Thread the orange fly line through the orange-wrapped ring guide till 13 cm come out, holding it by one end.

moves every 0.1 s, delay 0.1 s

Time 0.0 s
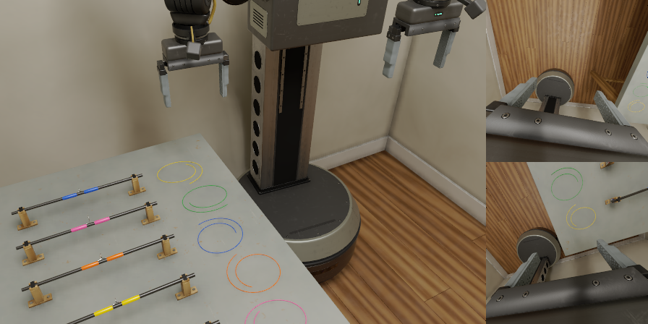C537 R475609455500600500407500464110e431513491 L583589447500600500407500464110e610507510

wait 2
R500499499500500499500
R500499497499500498500
R499499494498499497500
R498498492497498495500
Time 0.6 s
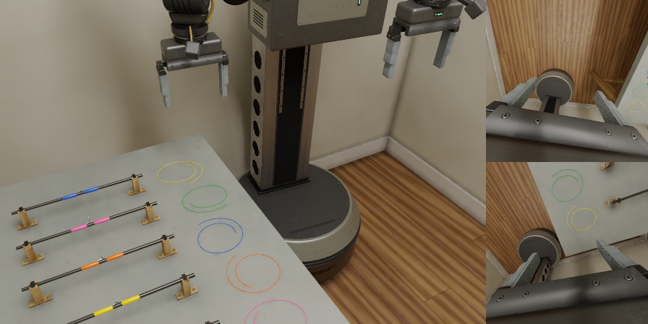C537 R475609453502600499407502464110e430515492 L583589447500600500407500464110e610507510

R498497490496498494500
R498497487495498493500e484512511
R498497485494498492500e483515511
R498497482493497490500e480520512
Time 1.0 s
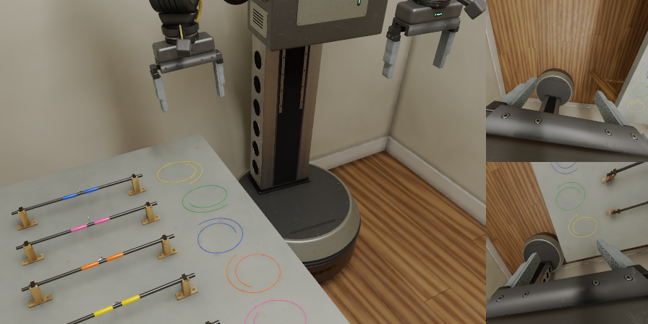C537 R474608448513599492408509461110e423520496 L583589447500600500407500464110e610507510

R497497481492496490500
R497497479491496489500
R499497477490495488500
R501498474489494488500
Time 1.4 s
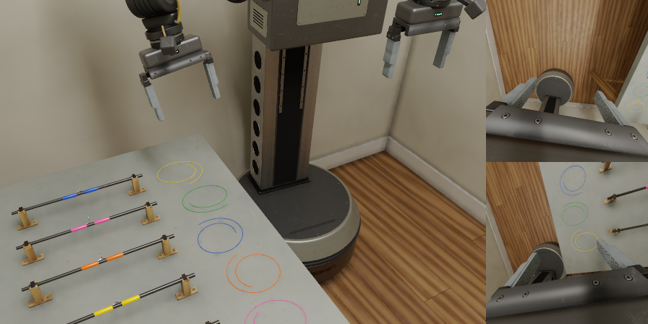C537 R473606441527595483412517455110e416528499 L583589447500600500407500464110e610507510

R503499472488493488500
R505500471487492488500e486542501
R508500471487492488500e488546498
R510501471487492489500e493547493
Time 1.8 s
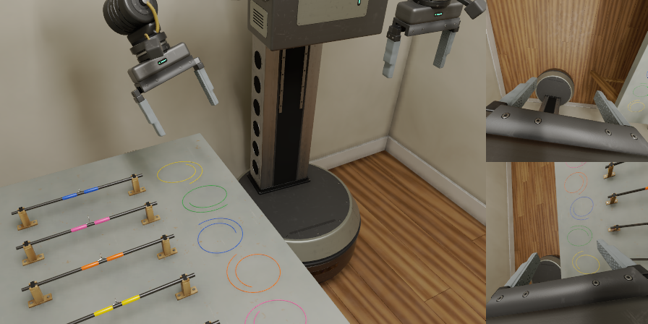C537 R475606428548583470423523440110e408549501 L583589447500600500407500464110e610507510

R513503472489493490500e498545488
R517505475492494490500e502541484
R520507479497495491500e506537482
R522509484501496491500e509531478
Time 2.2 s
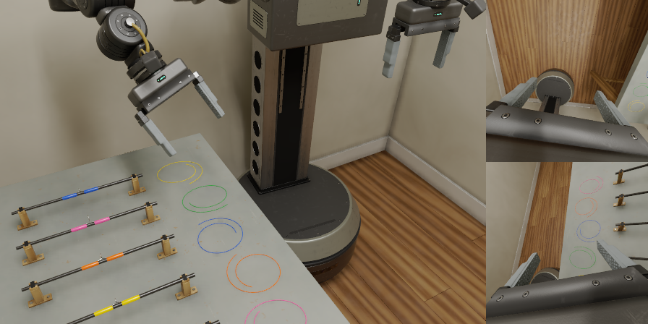C537 R480608418560572466432525431110e408563497 L582589447500600500407500464110e610507510

R524511488505496492500e512524476
R526511492508497493500e515520474
R527508495510497494500e517515472
R528507498512497496500e519509472
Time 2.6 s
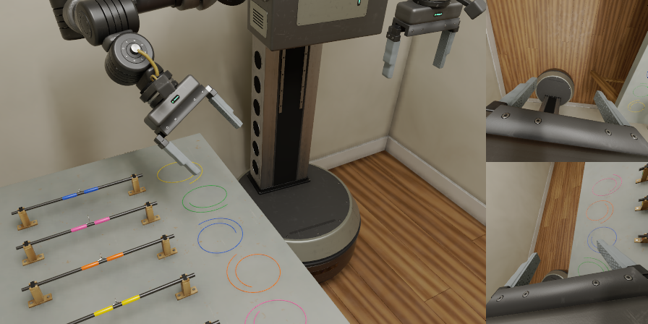C537 R492613413571567478440540431110e415576484 L582589447500600500407500464110e610507510

R528503499512496497500e520501470
R529499499512496499500e523498470
R528496498511496500500e523491470
R527493498510496502500e525488471
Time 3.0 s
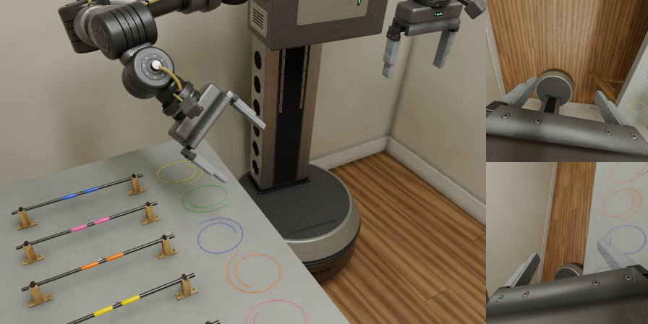C537 R504613413573568493445553436110e424575472 L583589447500600500407500464110e610507510

R524489498509496504500e527484473
R521486499509497505500e526478476
R517483498508498506500e524472479
R514481497507499507500e526471481
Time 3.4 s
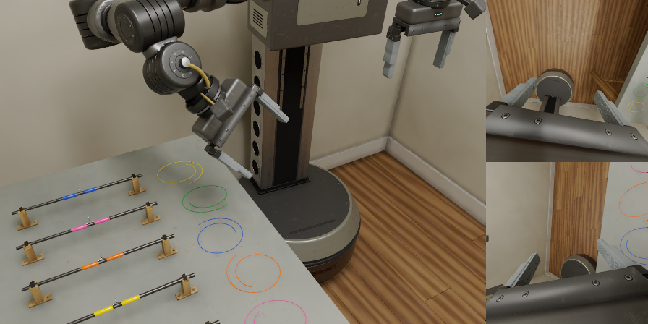C537 R511609412570572504445558440110e432569464 L583589447500600500407500464110e610507510

R511481495505500509500e525467484
R507484492504503511500e527464486
R501489487503506514500e527465488
R496495482502508516500e529468489
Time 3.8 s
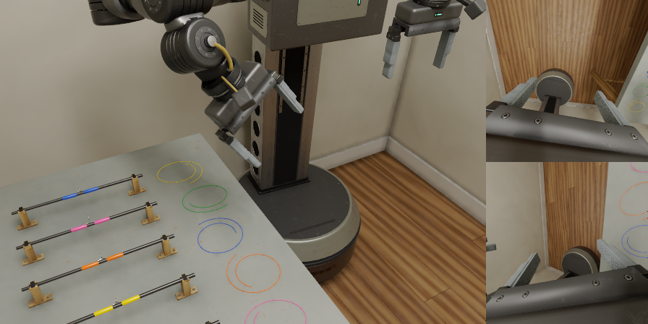C537 R515601408557582508433552447110e445552456 L583589447500600500407500464110e610507510

R490502478500510517500e527471492
R485507474499512517500e525475494
R481509473497513517500e523478495
R479508473495512517500e522483495
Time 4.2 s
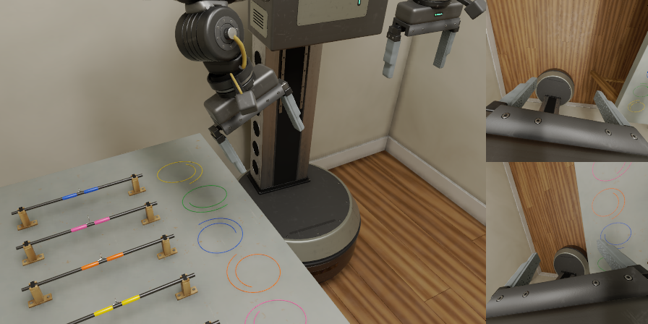C537 R509603398537593500416534459110e455542453 L583589447500600500407500464110e610507510

R477506474494512517500e521485496
R477504476494511516500e519487497
R478501478494510514500e516489498
R480499481494509512500e514491498
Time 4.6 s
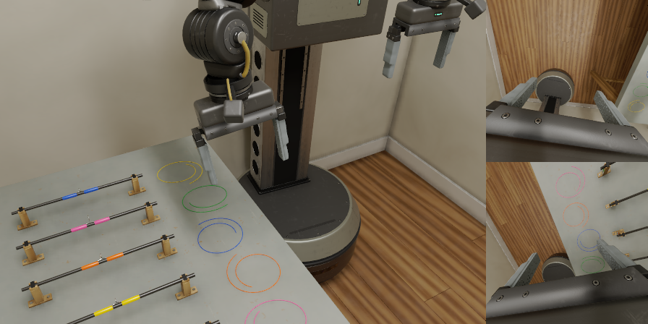C537 R501605389517598490406514470110e462537452 L583589447500600500407500464110e610507510

R482498484495507510500e511493500
R485497487495505508500e509493500
R488497490496504506500
R492497493497503504500
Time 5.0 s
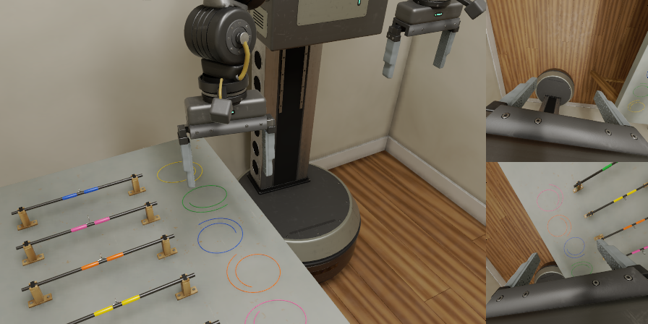C537 R493603382502598481402498479110e467533451 L583589447500600500407500464110e610507510

R496499497
R498500499500501501500
R499500500500500501500
hold
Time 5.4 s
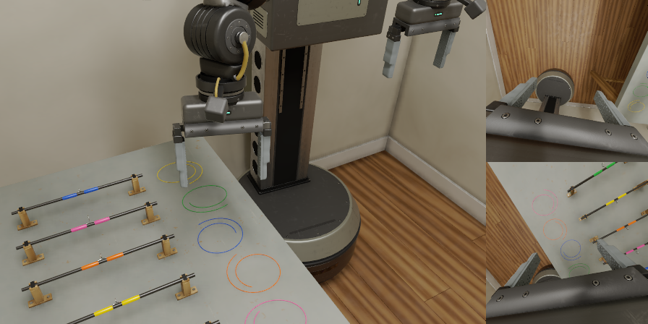C537 R492603381500598480402496481110e468533451 L583589447500600500407500464110e610507510

hold
R500509497501502500460
R500521493502504499460
R501536488504506499460
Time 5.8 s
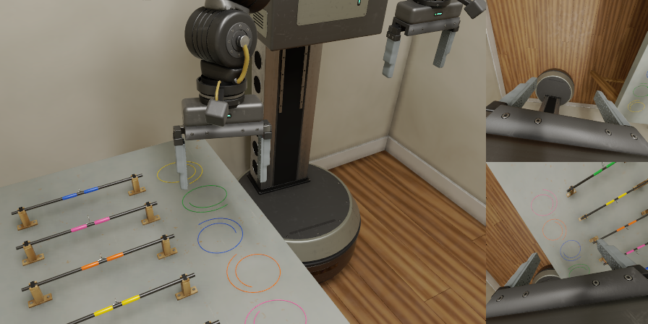C537 R492607380500598482402496483110e470536450 L583589448500600500407500464110e610507510

R501546485505507499500
R501551484506507499500
R501550485505507498500
R500548489503505499460e527538489
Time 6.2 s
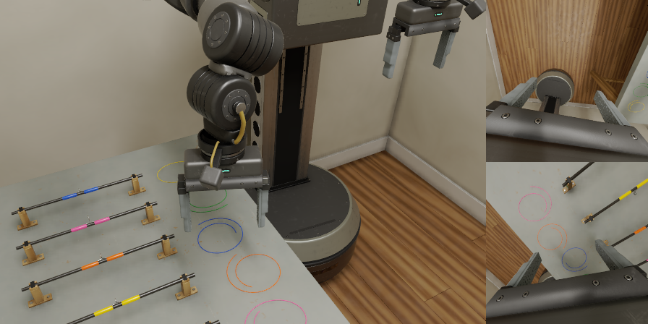C537 R492624375500599489400499492097e480546444 L583589447500600500407500464110e610507510

R500544494501503500460
R499534498500501500460
R499524499500500500460
R499512499499500500464
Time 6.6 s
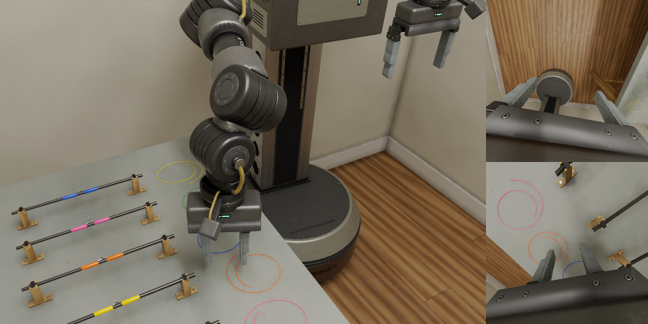C537 R492642372501600492400500496032e489562441 L582589447500600500407500464110e610507510

R501505500
hold
R500500500500500500500
hold
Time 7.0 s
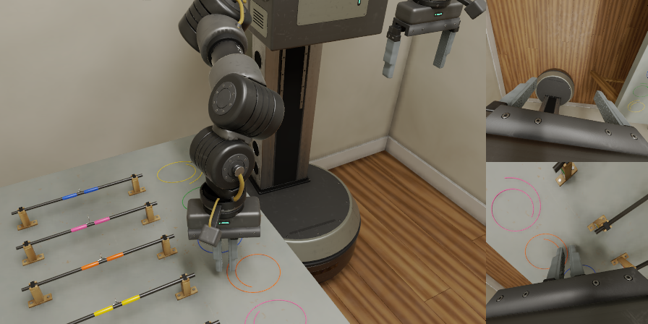C537 R492643372501600491400500496011e488563441 L583589447500600500407500464110e610507510

hold
hold
R500500501500500502500
R499502502500500506500
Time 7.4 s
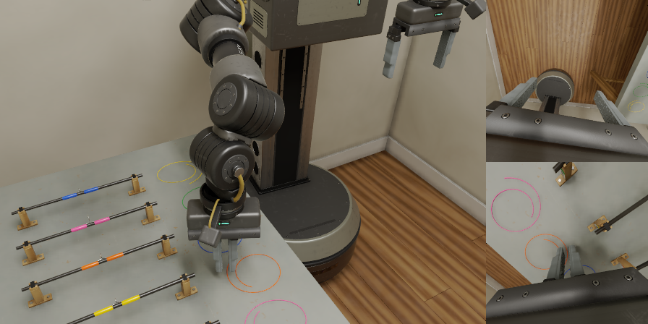C537 R492643372500600491400500496011e488563441 L583589447500600500407500464110e610507510

R499504503500500510500
R499505503500500511500
R499505503500500511500
R499504502500500509500
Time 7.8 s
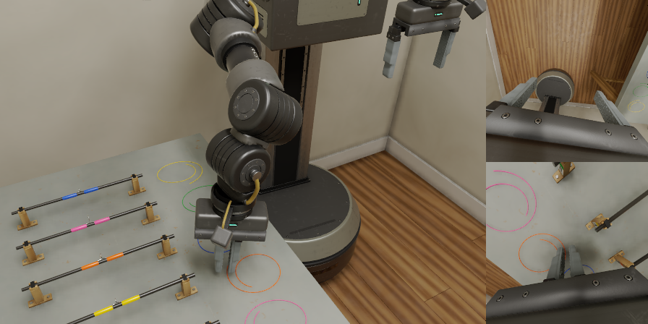C537 R492645373485599491401485495011e495564440 L583589447500600500407500464110e610507510

R500504501
R500503500
R499503500
hold
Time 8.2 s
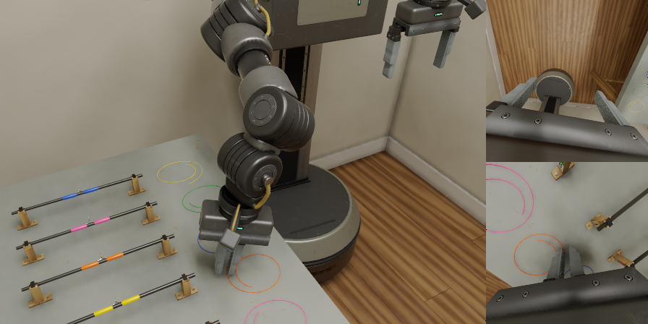C537 R491647374481598491402481495011e497566440 L583589447500600500407500464110e610507510

R500502501
hold
R500502500
R500500500
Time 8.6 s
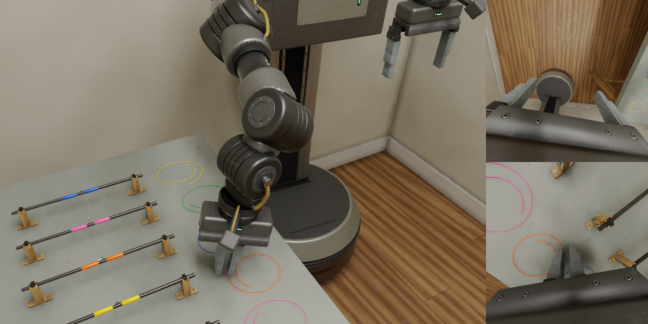C537 R491647374481598491402481495011e497566440 L583589447500600500407500464110e610507510

hold
hold
hold
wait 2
R502501500501500498500
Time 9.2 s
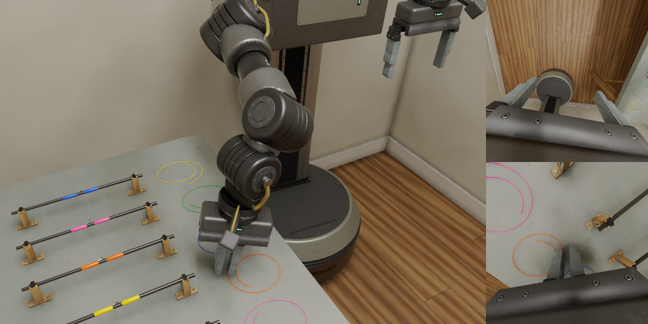C537 R491647374481598491402481495011e497566440 L583589447500600500407500464110e610507510

R504501500501500496500
R505502500502500493500
R503503500502500490500
R501503500502500489500
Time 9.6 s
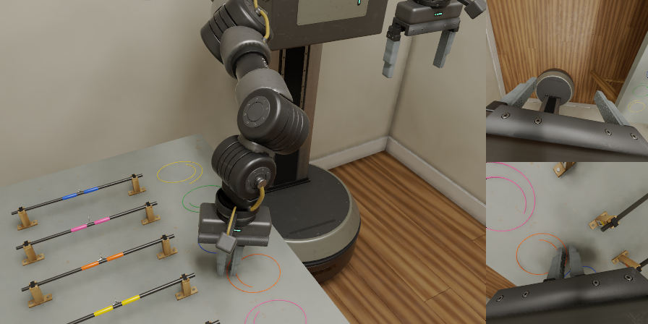C537 R493648374491599494401490495010e496568440 L583589447500600500407500464110e610507510

R500503500502500490500
R500502500502500494500
hold
hold
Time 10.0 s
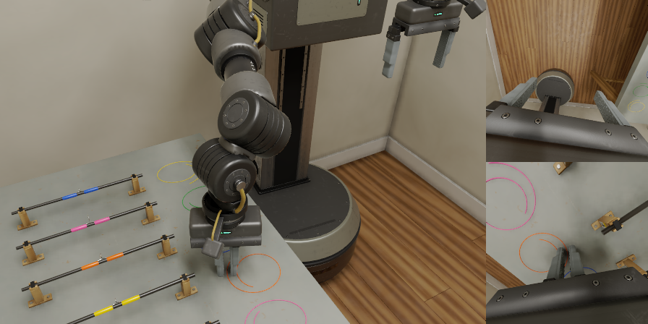C537 R493648374500600496400500495011e495569440 L583589447500600500407500464110e610507510

hold
hold
R500501500500500500489
hold
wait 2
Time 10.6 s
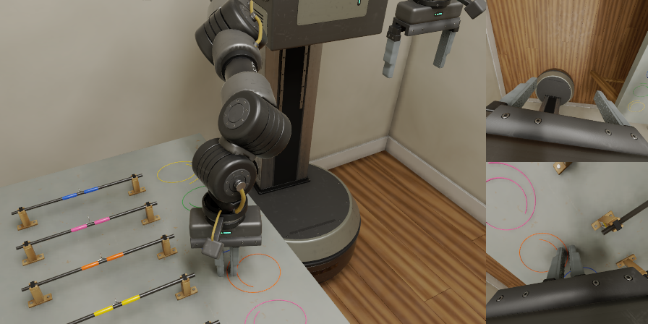C537 R493648374500600496400500495004e495569440 L583589447500600500407500464110e610507510

hold
hold
R499500500499500500500
R499497500498500500500
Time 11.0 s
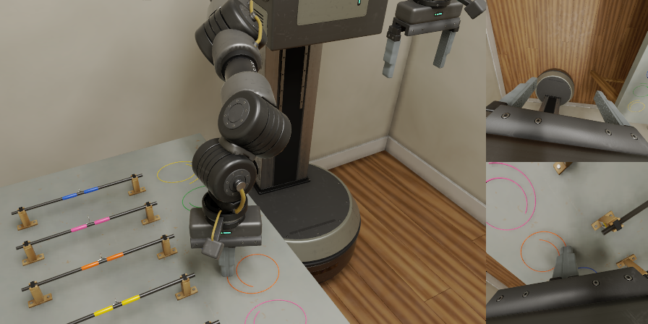C537 R493648374500600496400500495000e494569440 L583589447500600500407500464110e610507510

R499490501497500500500
R500480502495500500500
R500468502493499501500
R499458503493498502500
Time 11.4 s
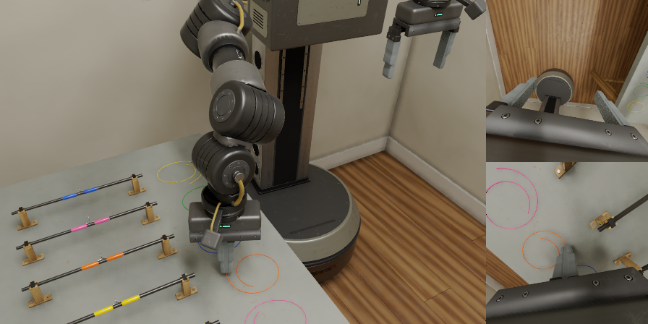C537 R492643374500600490400499495000e481560442 L583589447500600500407500464110e610507510

R499452504494497503500
R499447505494496504500
R499445505495495505500e487463512
R497444505495495505500e493459513
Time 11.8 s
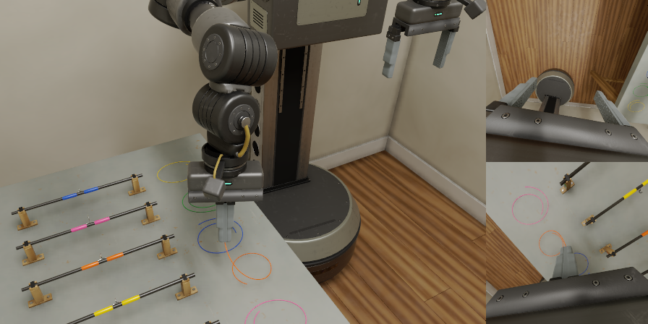C537 R492623376496598480401494490000e472546446 L583589447500600500407500464110e610507510

R496445505495493506500e496461513
R495445504494491508500e498461515
R492448502494490510500e502463515
R487452500494489512500e503468514
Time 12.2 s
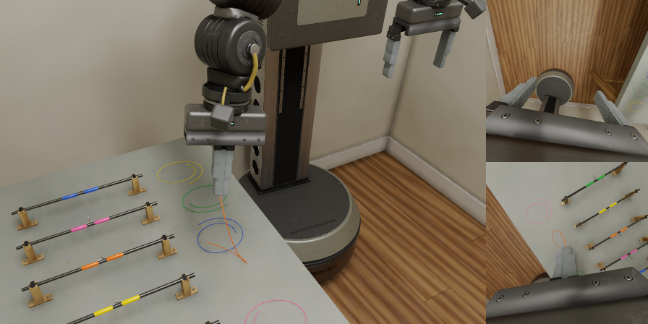C537 R490600377489595472403483480000e471530452 L583589447500600500407500464110e610507510

R481461497495490512500e501477511
R474472493497490512500
R468483488498490512500
R462492484498491513500
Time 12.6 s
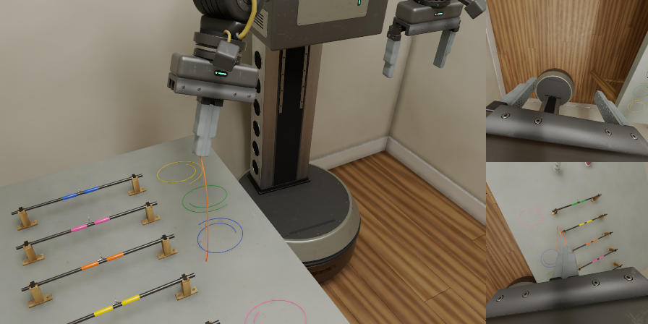C537 R481585376478591464412466468000e471523456 L583589447500600500407500464110e610507510

R459497483499492513500
R458499483499492513500
R458499482499492513500
R458499483499492513500
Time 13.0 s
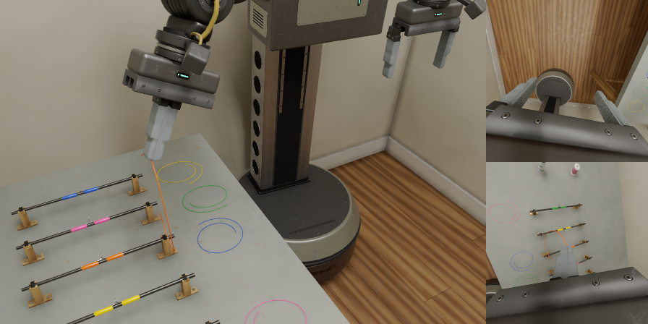C537 R464584368467585459424450458000e470525455 L583589447500600500407500464110e610507510

R458499483499492512500e491514495
R458499482499492512500e488519496
R460499483499492512500e490518495
R466499485499493511500e492515496
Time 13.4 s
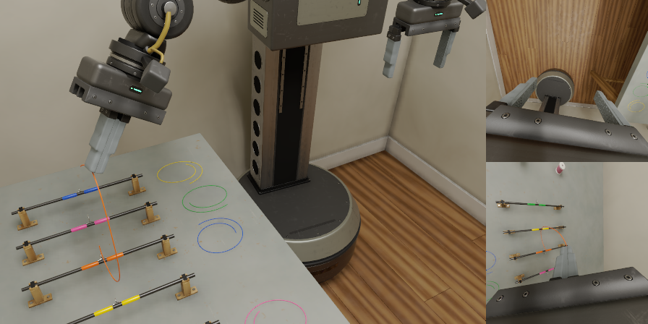C537 R447583361458578454439438450000e466532453 L583589447500600500407500464110e610507510

R474498489499495508500e493513497
R483499493499497505500e495509498
R490499496499498503500e496505499
hold
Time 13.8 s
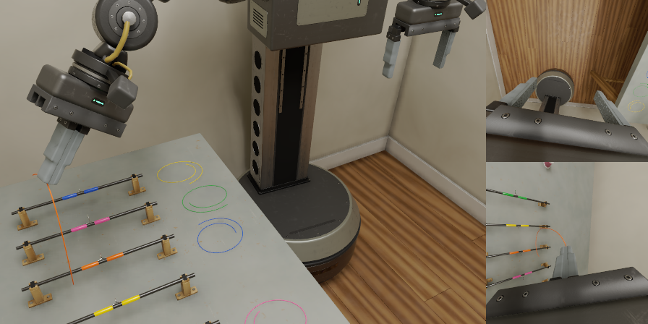C537 R437583357454574451448433447000e465535452 L583589447500600500407500464110e610507510

hold
R501499500500500501500
hold
hold
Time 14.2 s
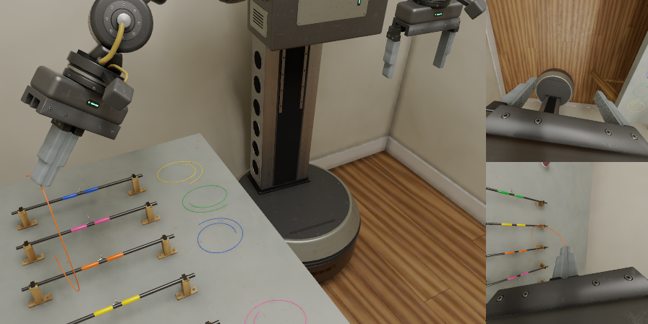C537 R436583357453573450450432447000e464536452 L583589447500600500407500464110e610507510

hold
hold
hold
hold
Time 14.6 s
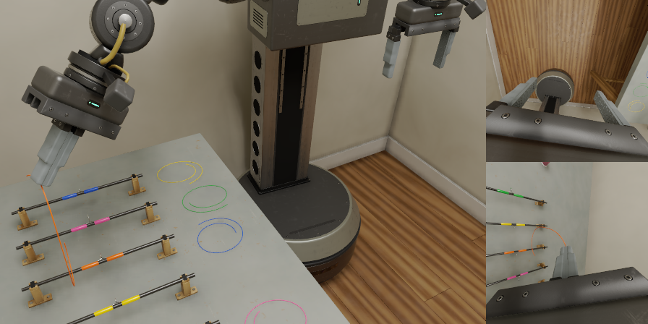C537 R436583357453573450450431447000e464536451 L582589447500600500407500464110e610507510

hold
hold
hold
hold
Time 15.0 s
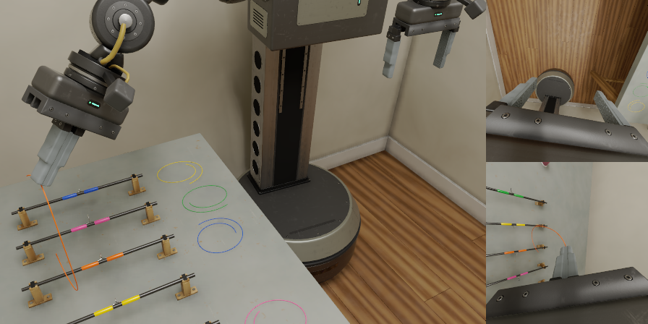C537 R436583357453573450450431447000e464536451 L583589447500600500407500464110e610507510

hold
hold
hold
hold
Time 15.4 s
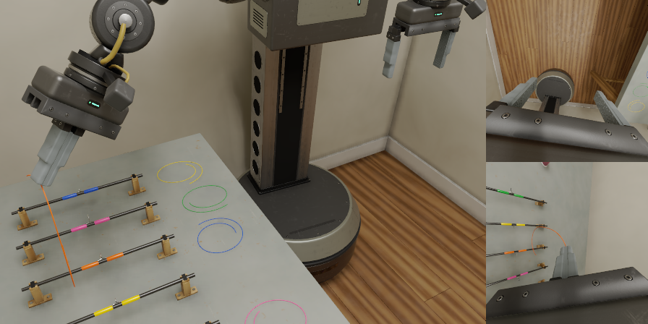C537 R436583357453573450450431447000e464536451 L583589447500600500407500464110e610507510

hold
hold
hold
hold
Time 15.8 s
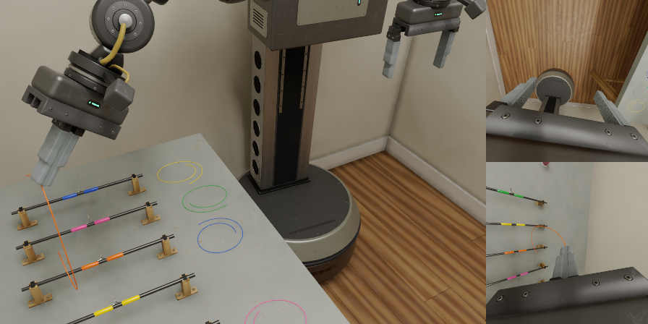C537 R436583357453573450450431447000e464536451 L583589447500600500407500464110e610507510

hold
hold
hold
hold
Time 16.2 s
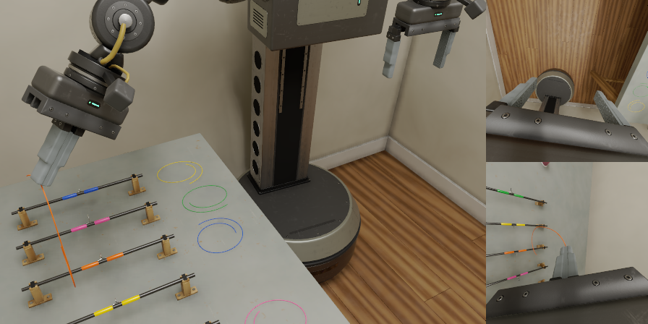C537 R436583357453573450450431447000e464536451 L583589447500600500407500464110e610507510

hold
hold
hold
hold
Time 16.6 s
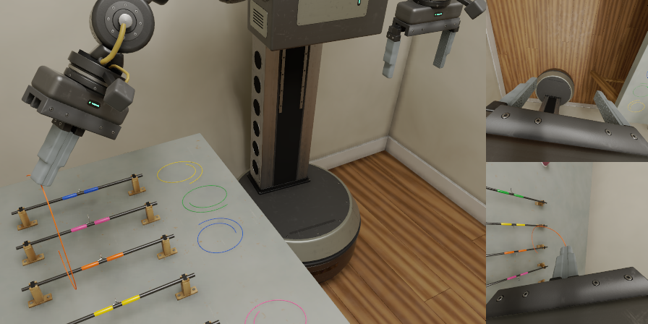C537 R436583357453573450450431447000e464536451 L583589447500600500407500464110e610507510

hold
hold
hold
hold
hold
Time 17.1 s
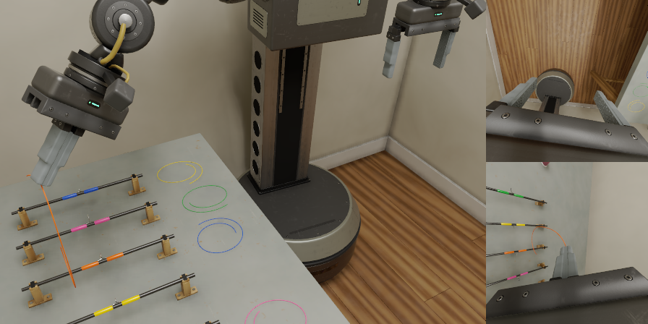C537 R436583357453573450450431447000e464536451 L583589447500600500407500464110e610507510

hold
hold
hold
R500508499501498501500
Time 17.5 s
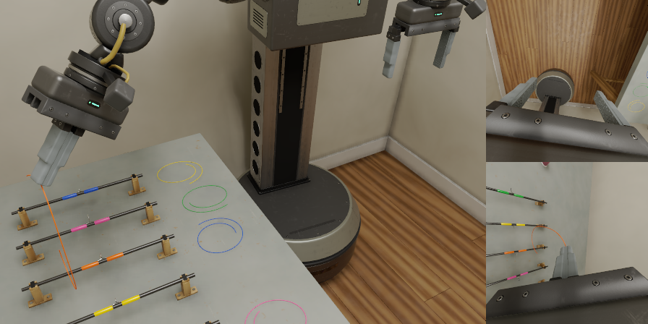C537 R436583357453573450450431447000e464536451 L583589447500600500407500464110e610507510

R500517496503496502500
R500528493505493504500e501520492
R501535491507491506500e503528490
R500539491508490506500e506530490
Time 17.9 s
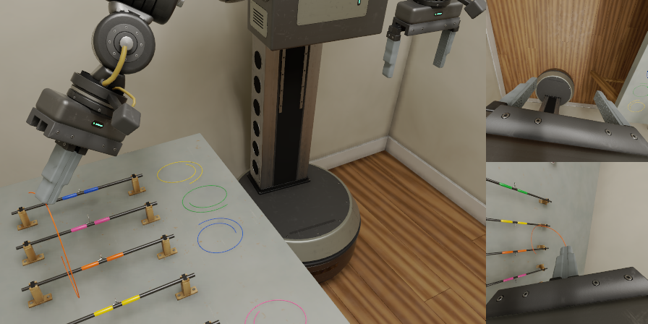C537 R437593354454574451459433438000e465543449 L583589447500600500407500464110e610507510

R499539493508491506500
R497534501507494505500
R496529510507498503500
R492526520508502501500
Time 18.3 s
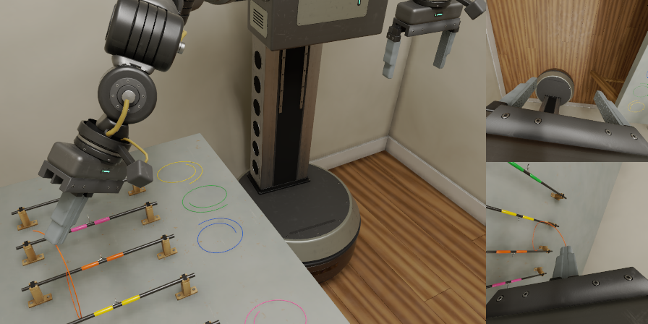C537 R435608354453576455469438428000e467552446 L583589447500600500407500464110e610507510

R491524525508504500500
R492523526508505499500
R496523526508506498500
R506522524507507496500
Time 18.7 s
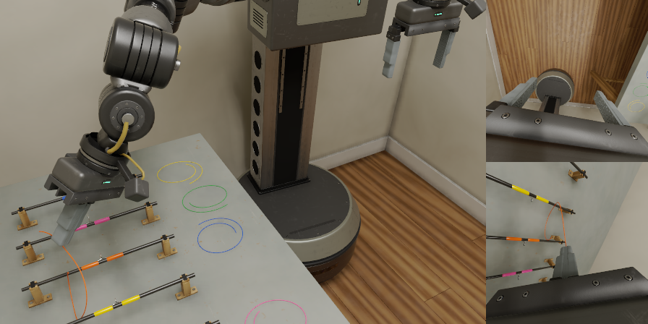C537 R432616363451580465465445424000e463554447 L582589447500600500407500464110e610507510

R515520522506509494500
R523519519505510492500
R525519517504509491500e510503495
R523517512503504490500
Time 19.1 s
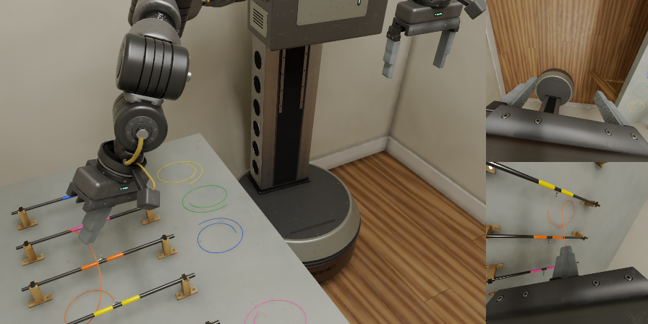C537 R440626372456587479449456426000e465557446 L583589447500600500407500464110e610507510

R520514508501498490500
R515511504498493489500
R511510500496489488500
R510509498495486488500
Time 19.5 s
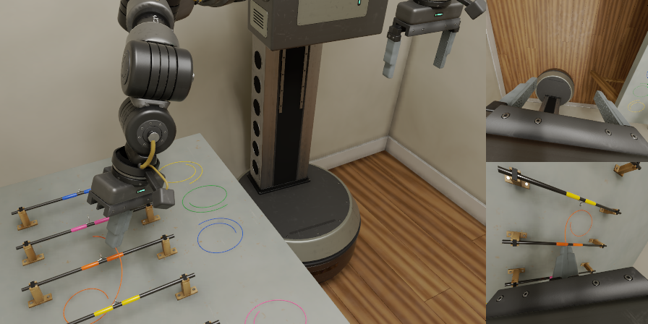C537 R447631374469592476448463423000e459557448 L583589447500600500407500464110e610507510

R511508497495486488500
R510506498496489490500
R507504499498492493500
R504502499499495496500
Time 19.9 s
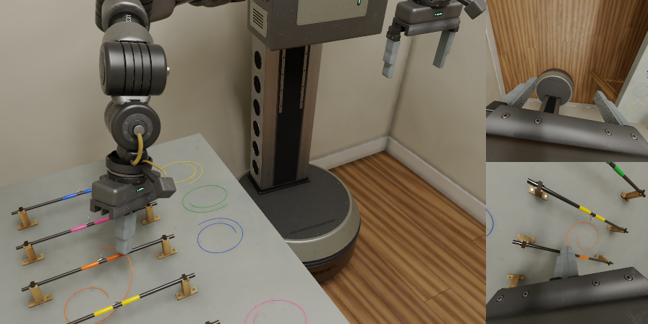C537 R451634374488594467457465417000e445559455 L582589447500600500407500464110e610507510

R502500500499498498500
R500500500
hold
hold
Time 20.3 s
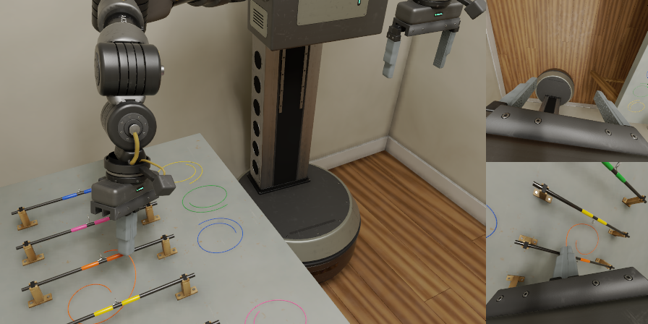C537 R451635373491594466458465416000e444559455 L583589447500600500407500464110e610507510

hold
R501500499
R501500498
R499500497
R497500498
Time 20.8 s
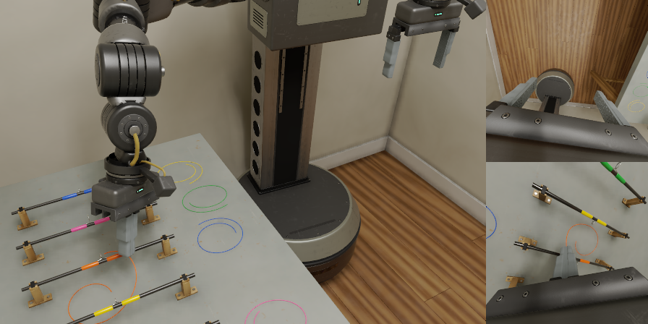C537 R452635373491594466458465416000e445560455 L583589447500600500407500464110e610507510

R497500498
R497500499
R496501499
R495503500
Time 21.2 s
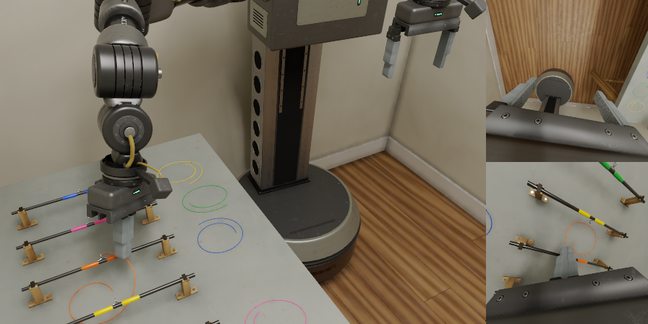C537 R450635372491594466458465416000e445560454 L583589447500600500407500464110e610507510

R494503500501503502500
R493502499502507505500
R494500498502508506500
R493500499502508506500
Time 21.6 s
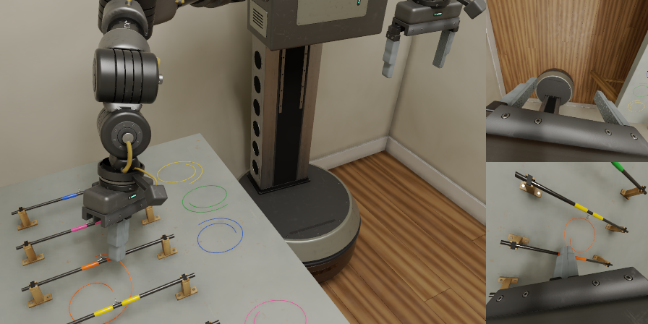C537 R447636371484594469454465419000e450560452 L582589447500600500407500464110e610507510

R492500501503508506500
R492500502503507506500
R495499501
R498499501500502501500
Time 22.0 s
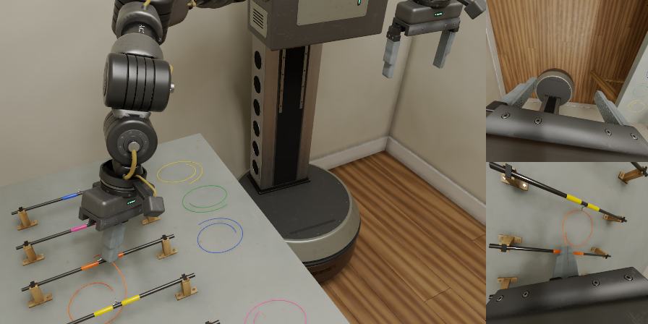C537 R444636372474593474449464422000e456561449 L583589447500600500407500464110e610507510

hold
hold
hold
R501500500500500500510
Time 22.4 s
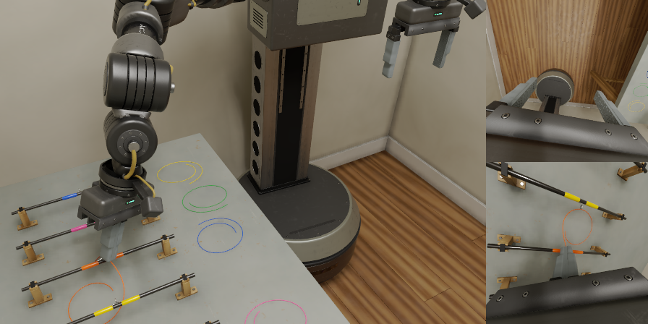C537 R444636372474593474448464423000e456561449 L582589447500600500407500464110e610507510

R500500500500500500509
R500500500
hold
R501498501
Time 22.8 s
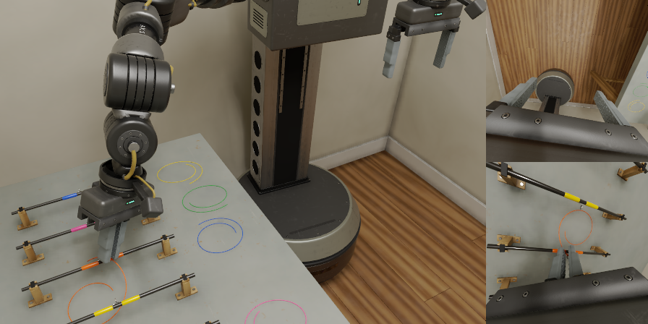C537 R444636372474593474448464423008e456561449 L583589447500600500407500464110e610507510

R502494502
R503491503
R503489503
R502490502
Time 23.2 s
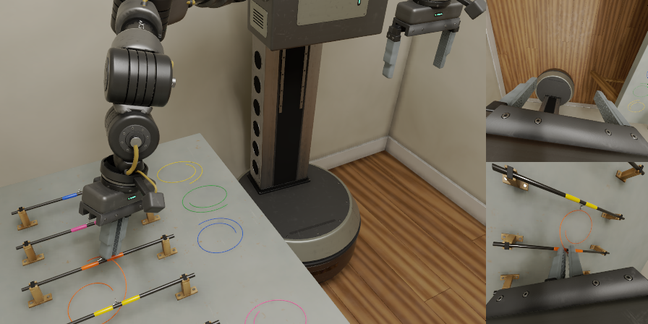C537 R445633373474593474448464423008e454559450 L583589447500600500407500464110e610507510

hold
hold
hold
R498500502497501503506
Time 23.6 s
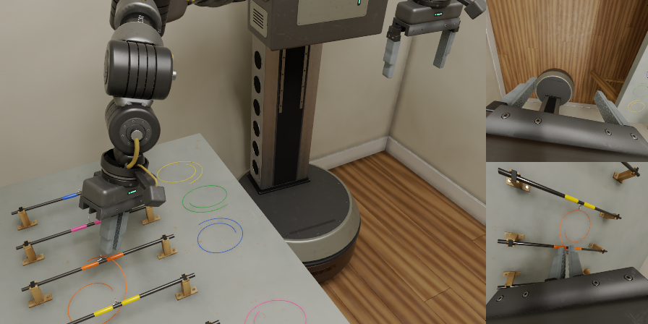C537 R445632373474593474448464423008e454558450 L583589447500600500407500464110e610507510

R496500504494502507500
R493499506490502510500
R491498507488503511500
R491498508487504512500
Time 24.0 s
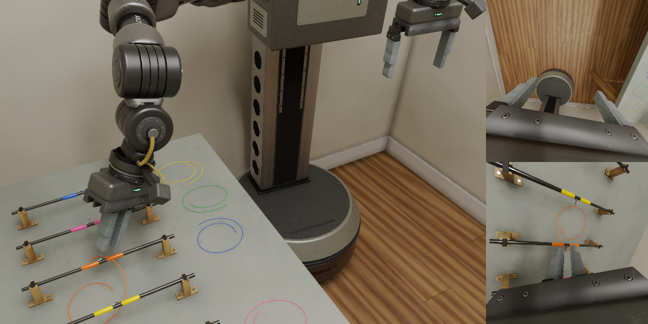C537 R443632375462585464451448430014e446559454 L583589447500600500407500464110e610507510

R492499508487504512500
R492502506489503510500
R490506503492502508500
R489511499495501505500
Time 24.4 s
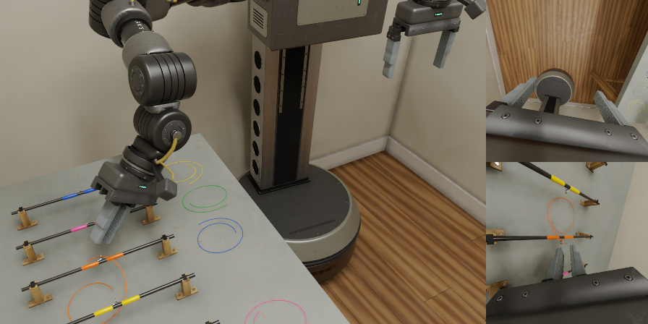C537 R439632377449572453457431441014e442561456 L583589447500600500407500464110e610507510

R489515497
R490515495
R492512494
R494508494
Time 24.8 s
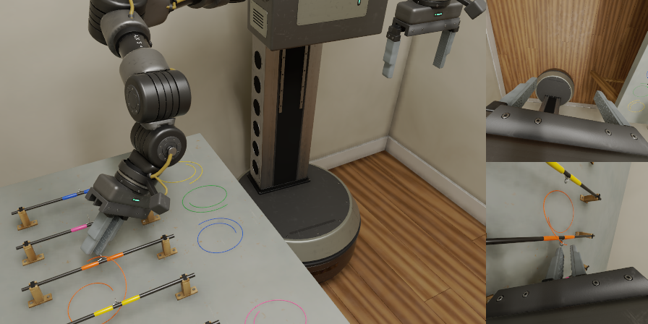C537 R435638375447570452458429443014e442564456 L582589447500600500407500464110e610507510

R495505495
R497503498
hold
R500500500
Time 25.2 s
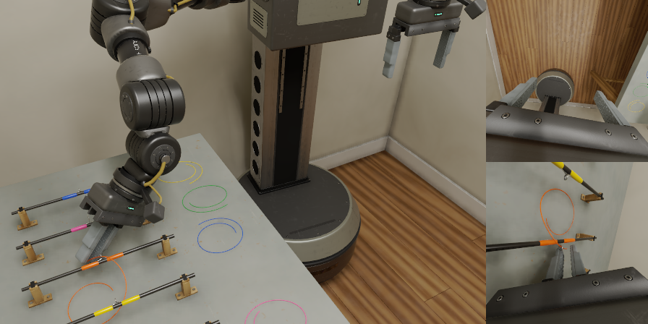C537 R433640374447570452458429443014e442565456 L583589447500600500407500464110e610507510

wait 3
R501500500500500500486
hold
hold
R500499501
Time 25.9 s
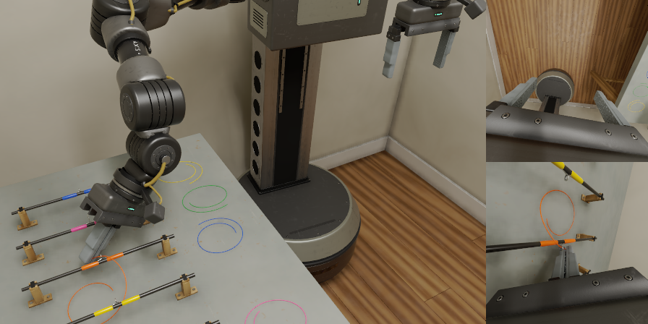C537 R433640374447570452458429443000e442565456 L583589447500600500407500464110e610507510

hold
hold
R498500500501499499500
R495499500503496499500
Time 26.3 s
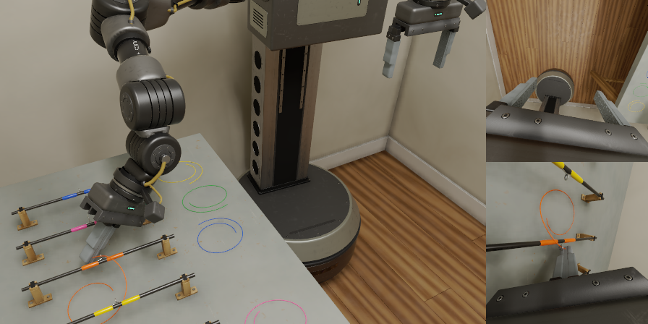C537 R433640374447570452458430443000e442565456 L583589447500600500407500464110e610507510

R490499500506492498500
R486499500509488497500
R483499500510486497500
R483499500510485498500
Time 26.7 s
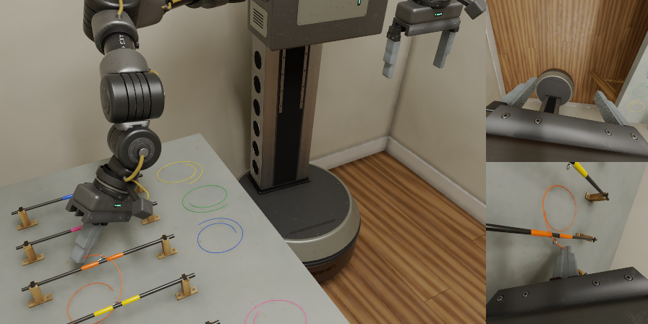C537 R429640374456577453464437431000e438564459 L583589447500600500407500464110e610507510

R482500499510485499500
R483501498510485501500
R483501497509485502500
R483502496508484503500
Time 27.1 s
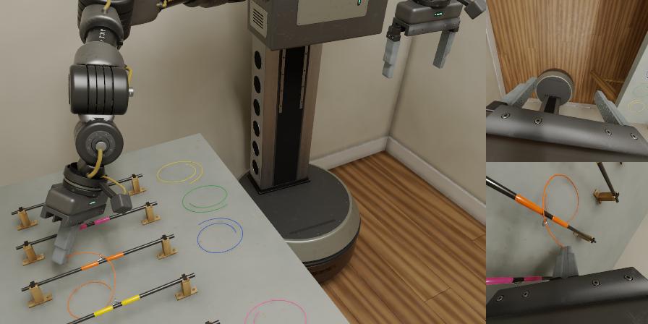C537 R421640373467584457483450415000e435563461 L583589447500600500407500464110e610507510

R482503496508484503500
R482503496509484503500
R482503497509484502500
R482503497508484502500
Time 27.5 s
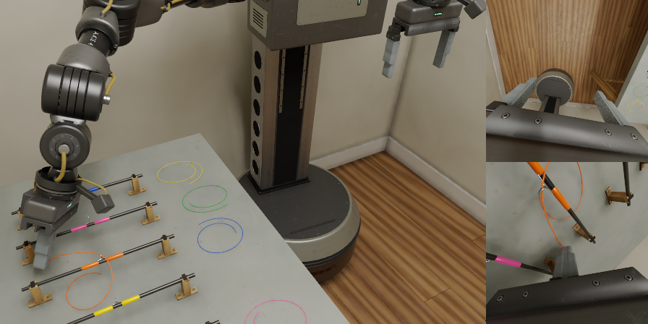C537 R413642372473588461505461408000e439565458 L582589447500600500407500464110e610507510

R484502498507486503500
R488501498505489502500
R493500498503493502500
R497499499502497501500
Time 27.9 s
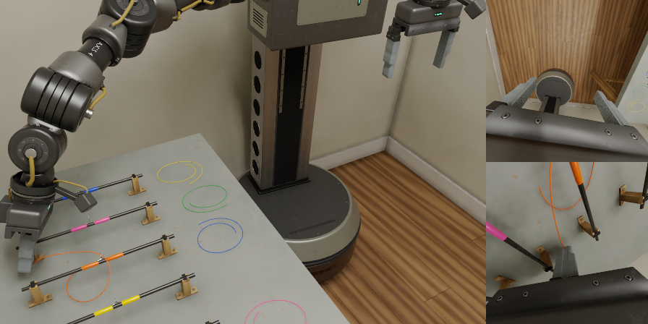C537 R408642371477590464522468408000e447568453 L583589447500600500407500464110e610507510

hold
R500500500500500500500
hold
hold
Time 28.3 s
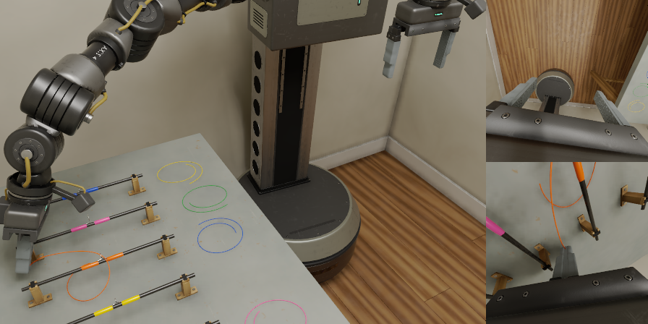C537 R408642370477591464522469408000e448569452 L583589447500600500407500464110e610507510

R496503498499498502500
R494506496499496504500
R494506497
hold
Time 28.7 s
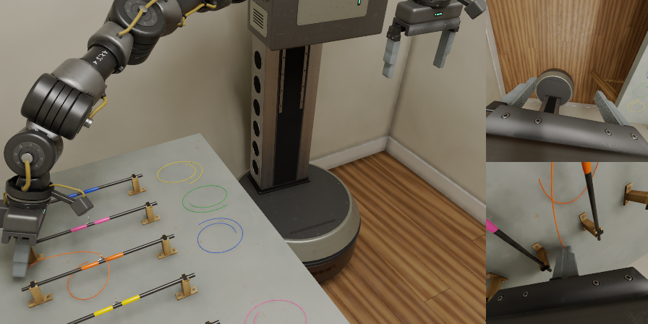C537 R406644370476590463527469409000e448570452 L583589447500600500407500464110e610507510

hold
hold
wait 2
R500500500500500500525
hold
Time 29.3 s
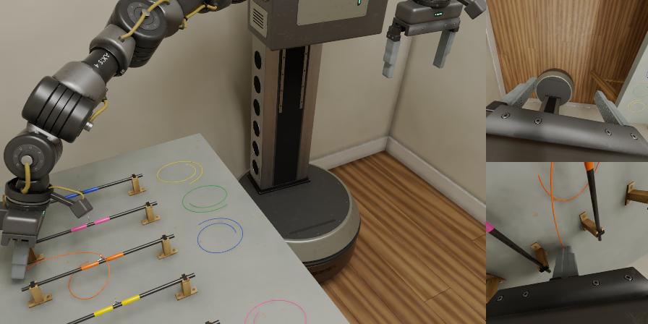C537 R406644369476589463527469409000e449572452 L583589447500600500407500464110e610507510

hold
R501499500
hold
hold
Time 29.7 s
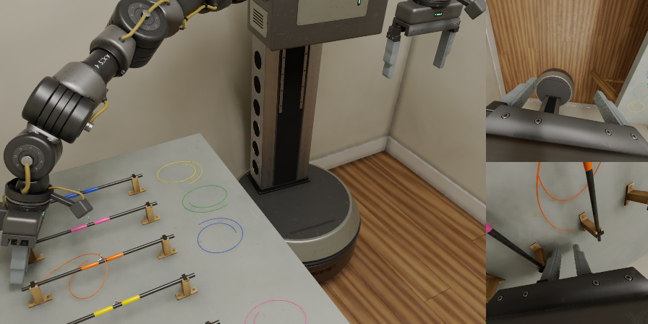C537 R406644369476589463527469409025e449572452 L583589447500600500407500464110e610507510

R500497501
R501492502
R503484504
R505476507
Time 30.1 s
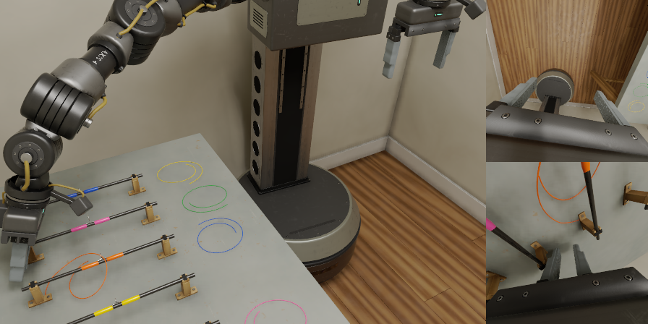C537 R406641370475589463527469409025e447568453 L582589447500600500407500464110e610507510

R510470510e478476515
R517466512501499501500
R525464514502498503500
R531465517502498503500
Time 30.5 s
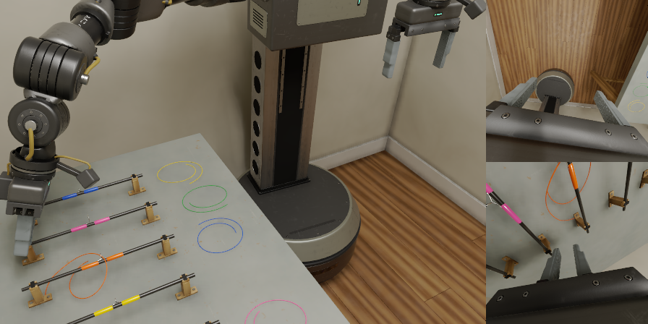C537 R412628374474589463528470409025e437558460 L582589447500600500407500464110e610507510

R536465518502499503500
R537465519503499504500
R536467518503498504500e502478504
R535468517503498503500
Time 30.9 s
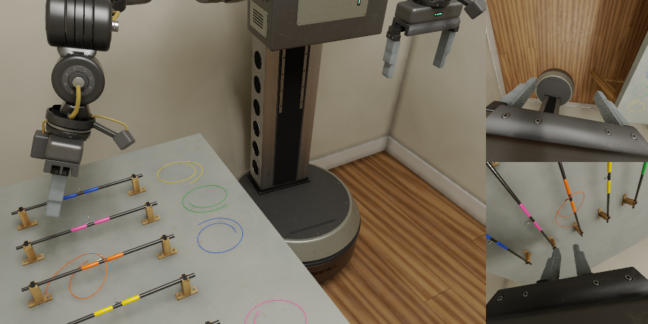C537 R427614382470589464532474409025e434549464 L583589447500600500407500464110e610507510

R529473515503499503500
R522480511502499502500
R513490506e505488500
R506496503
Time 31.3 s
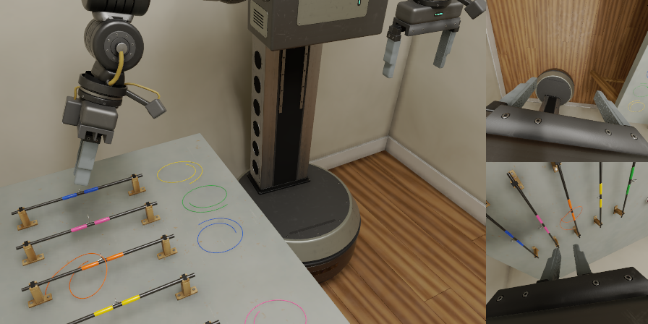C537 R436605386468588466535477409025e436543465 L583589447500600500407500464110e610507510

hold
hold
R500500500
hold
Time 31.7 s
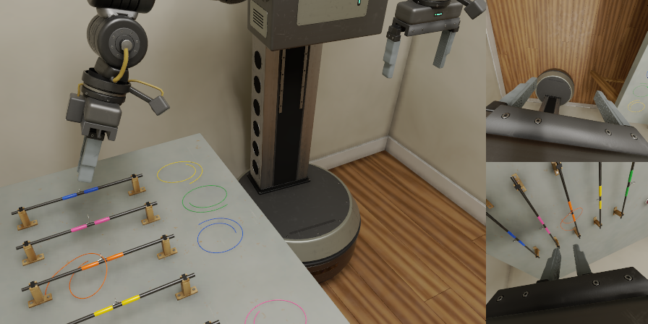C537 R437605387468589466534477409025e436542465 L582589447500600500407500464110e610507510

hold
hold
hold
hold
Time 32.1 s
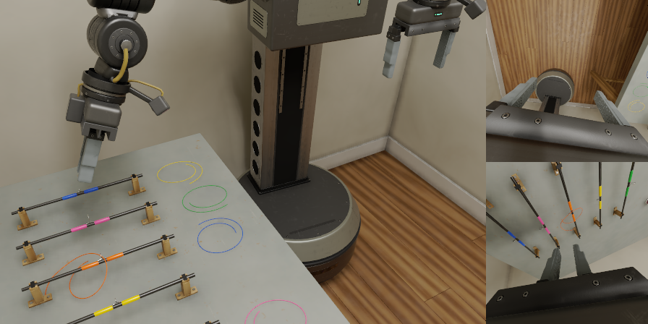C537 R437605387468589466534477409025e436542465 L583589447500600500407500464110e610507510

done
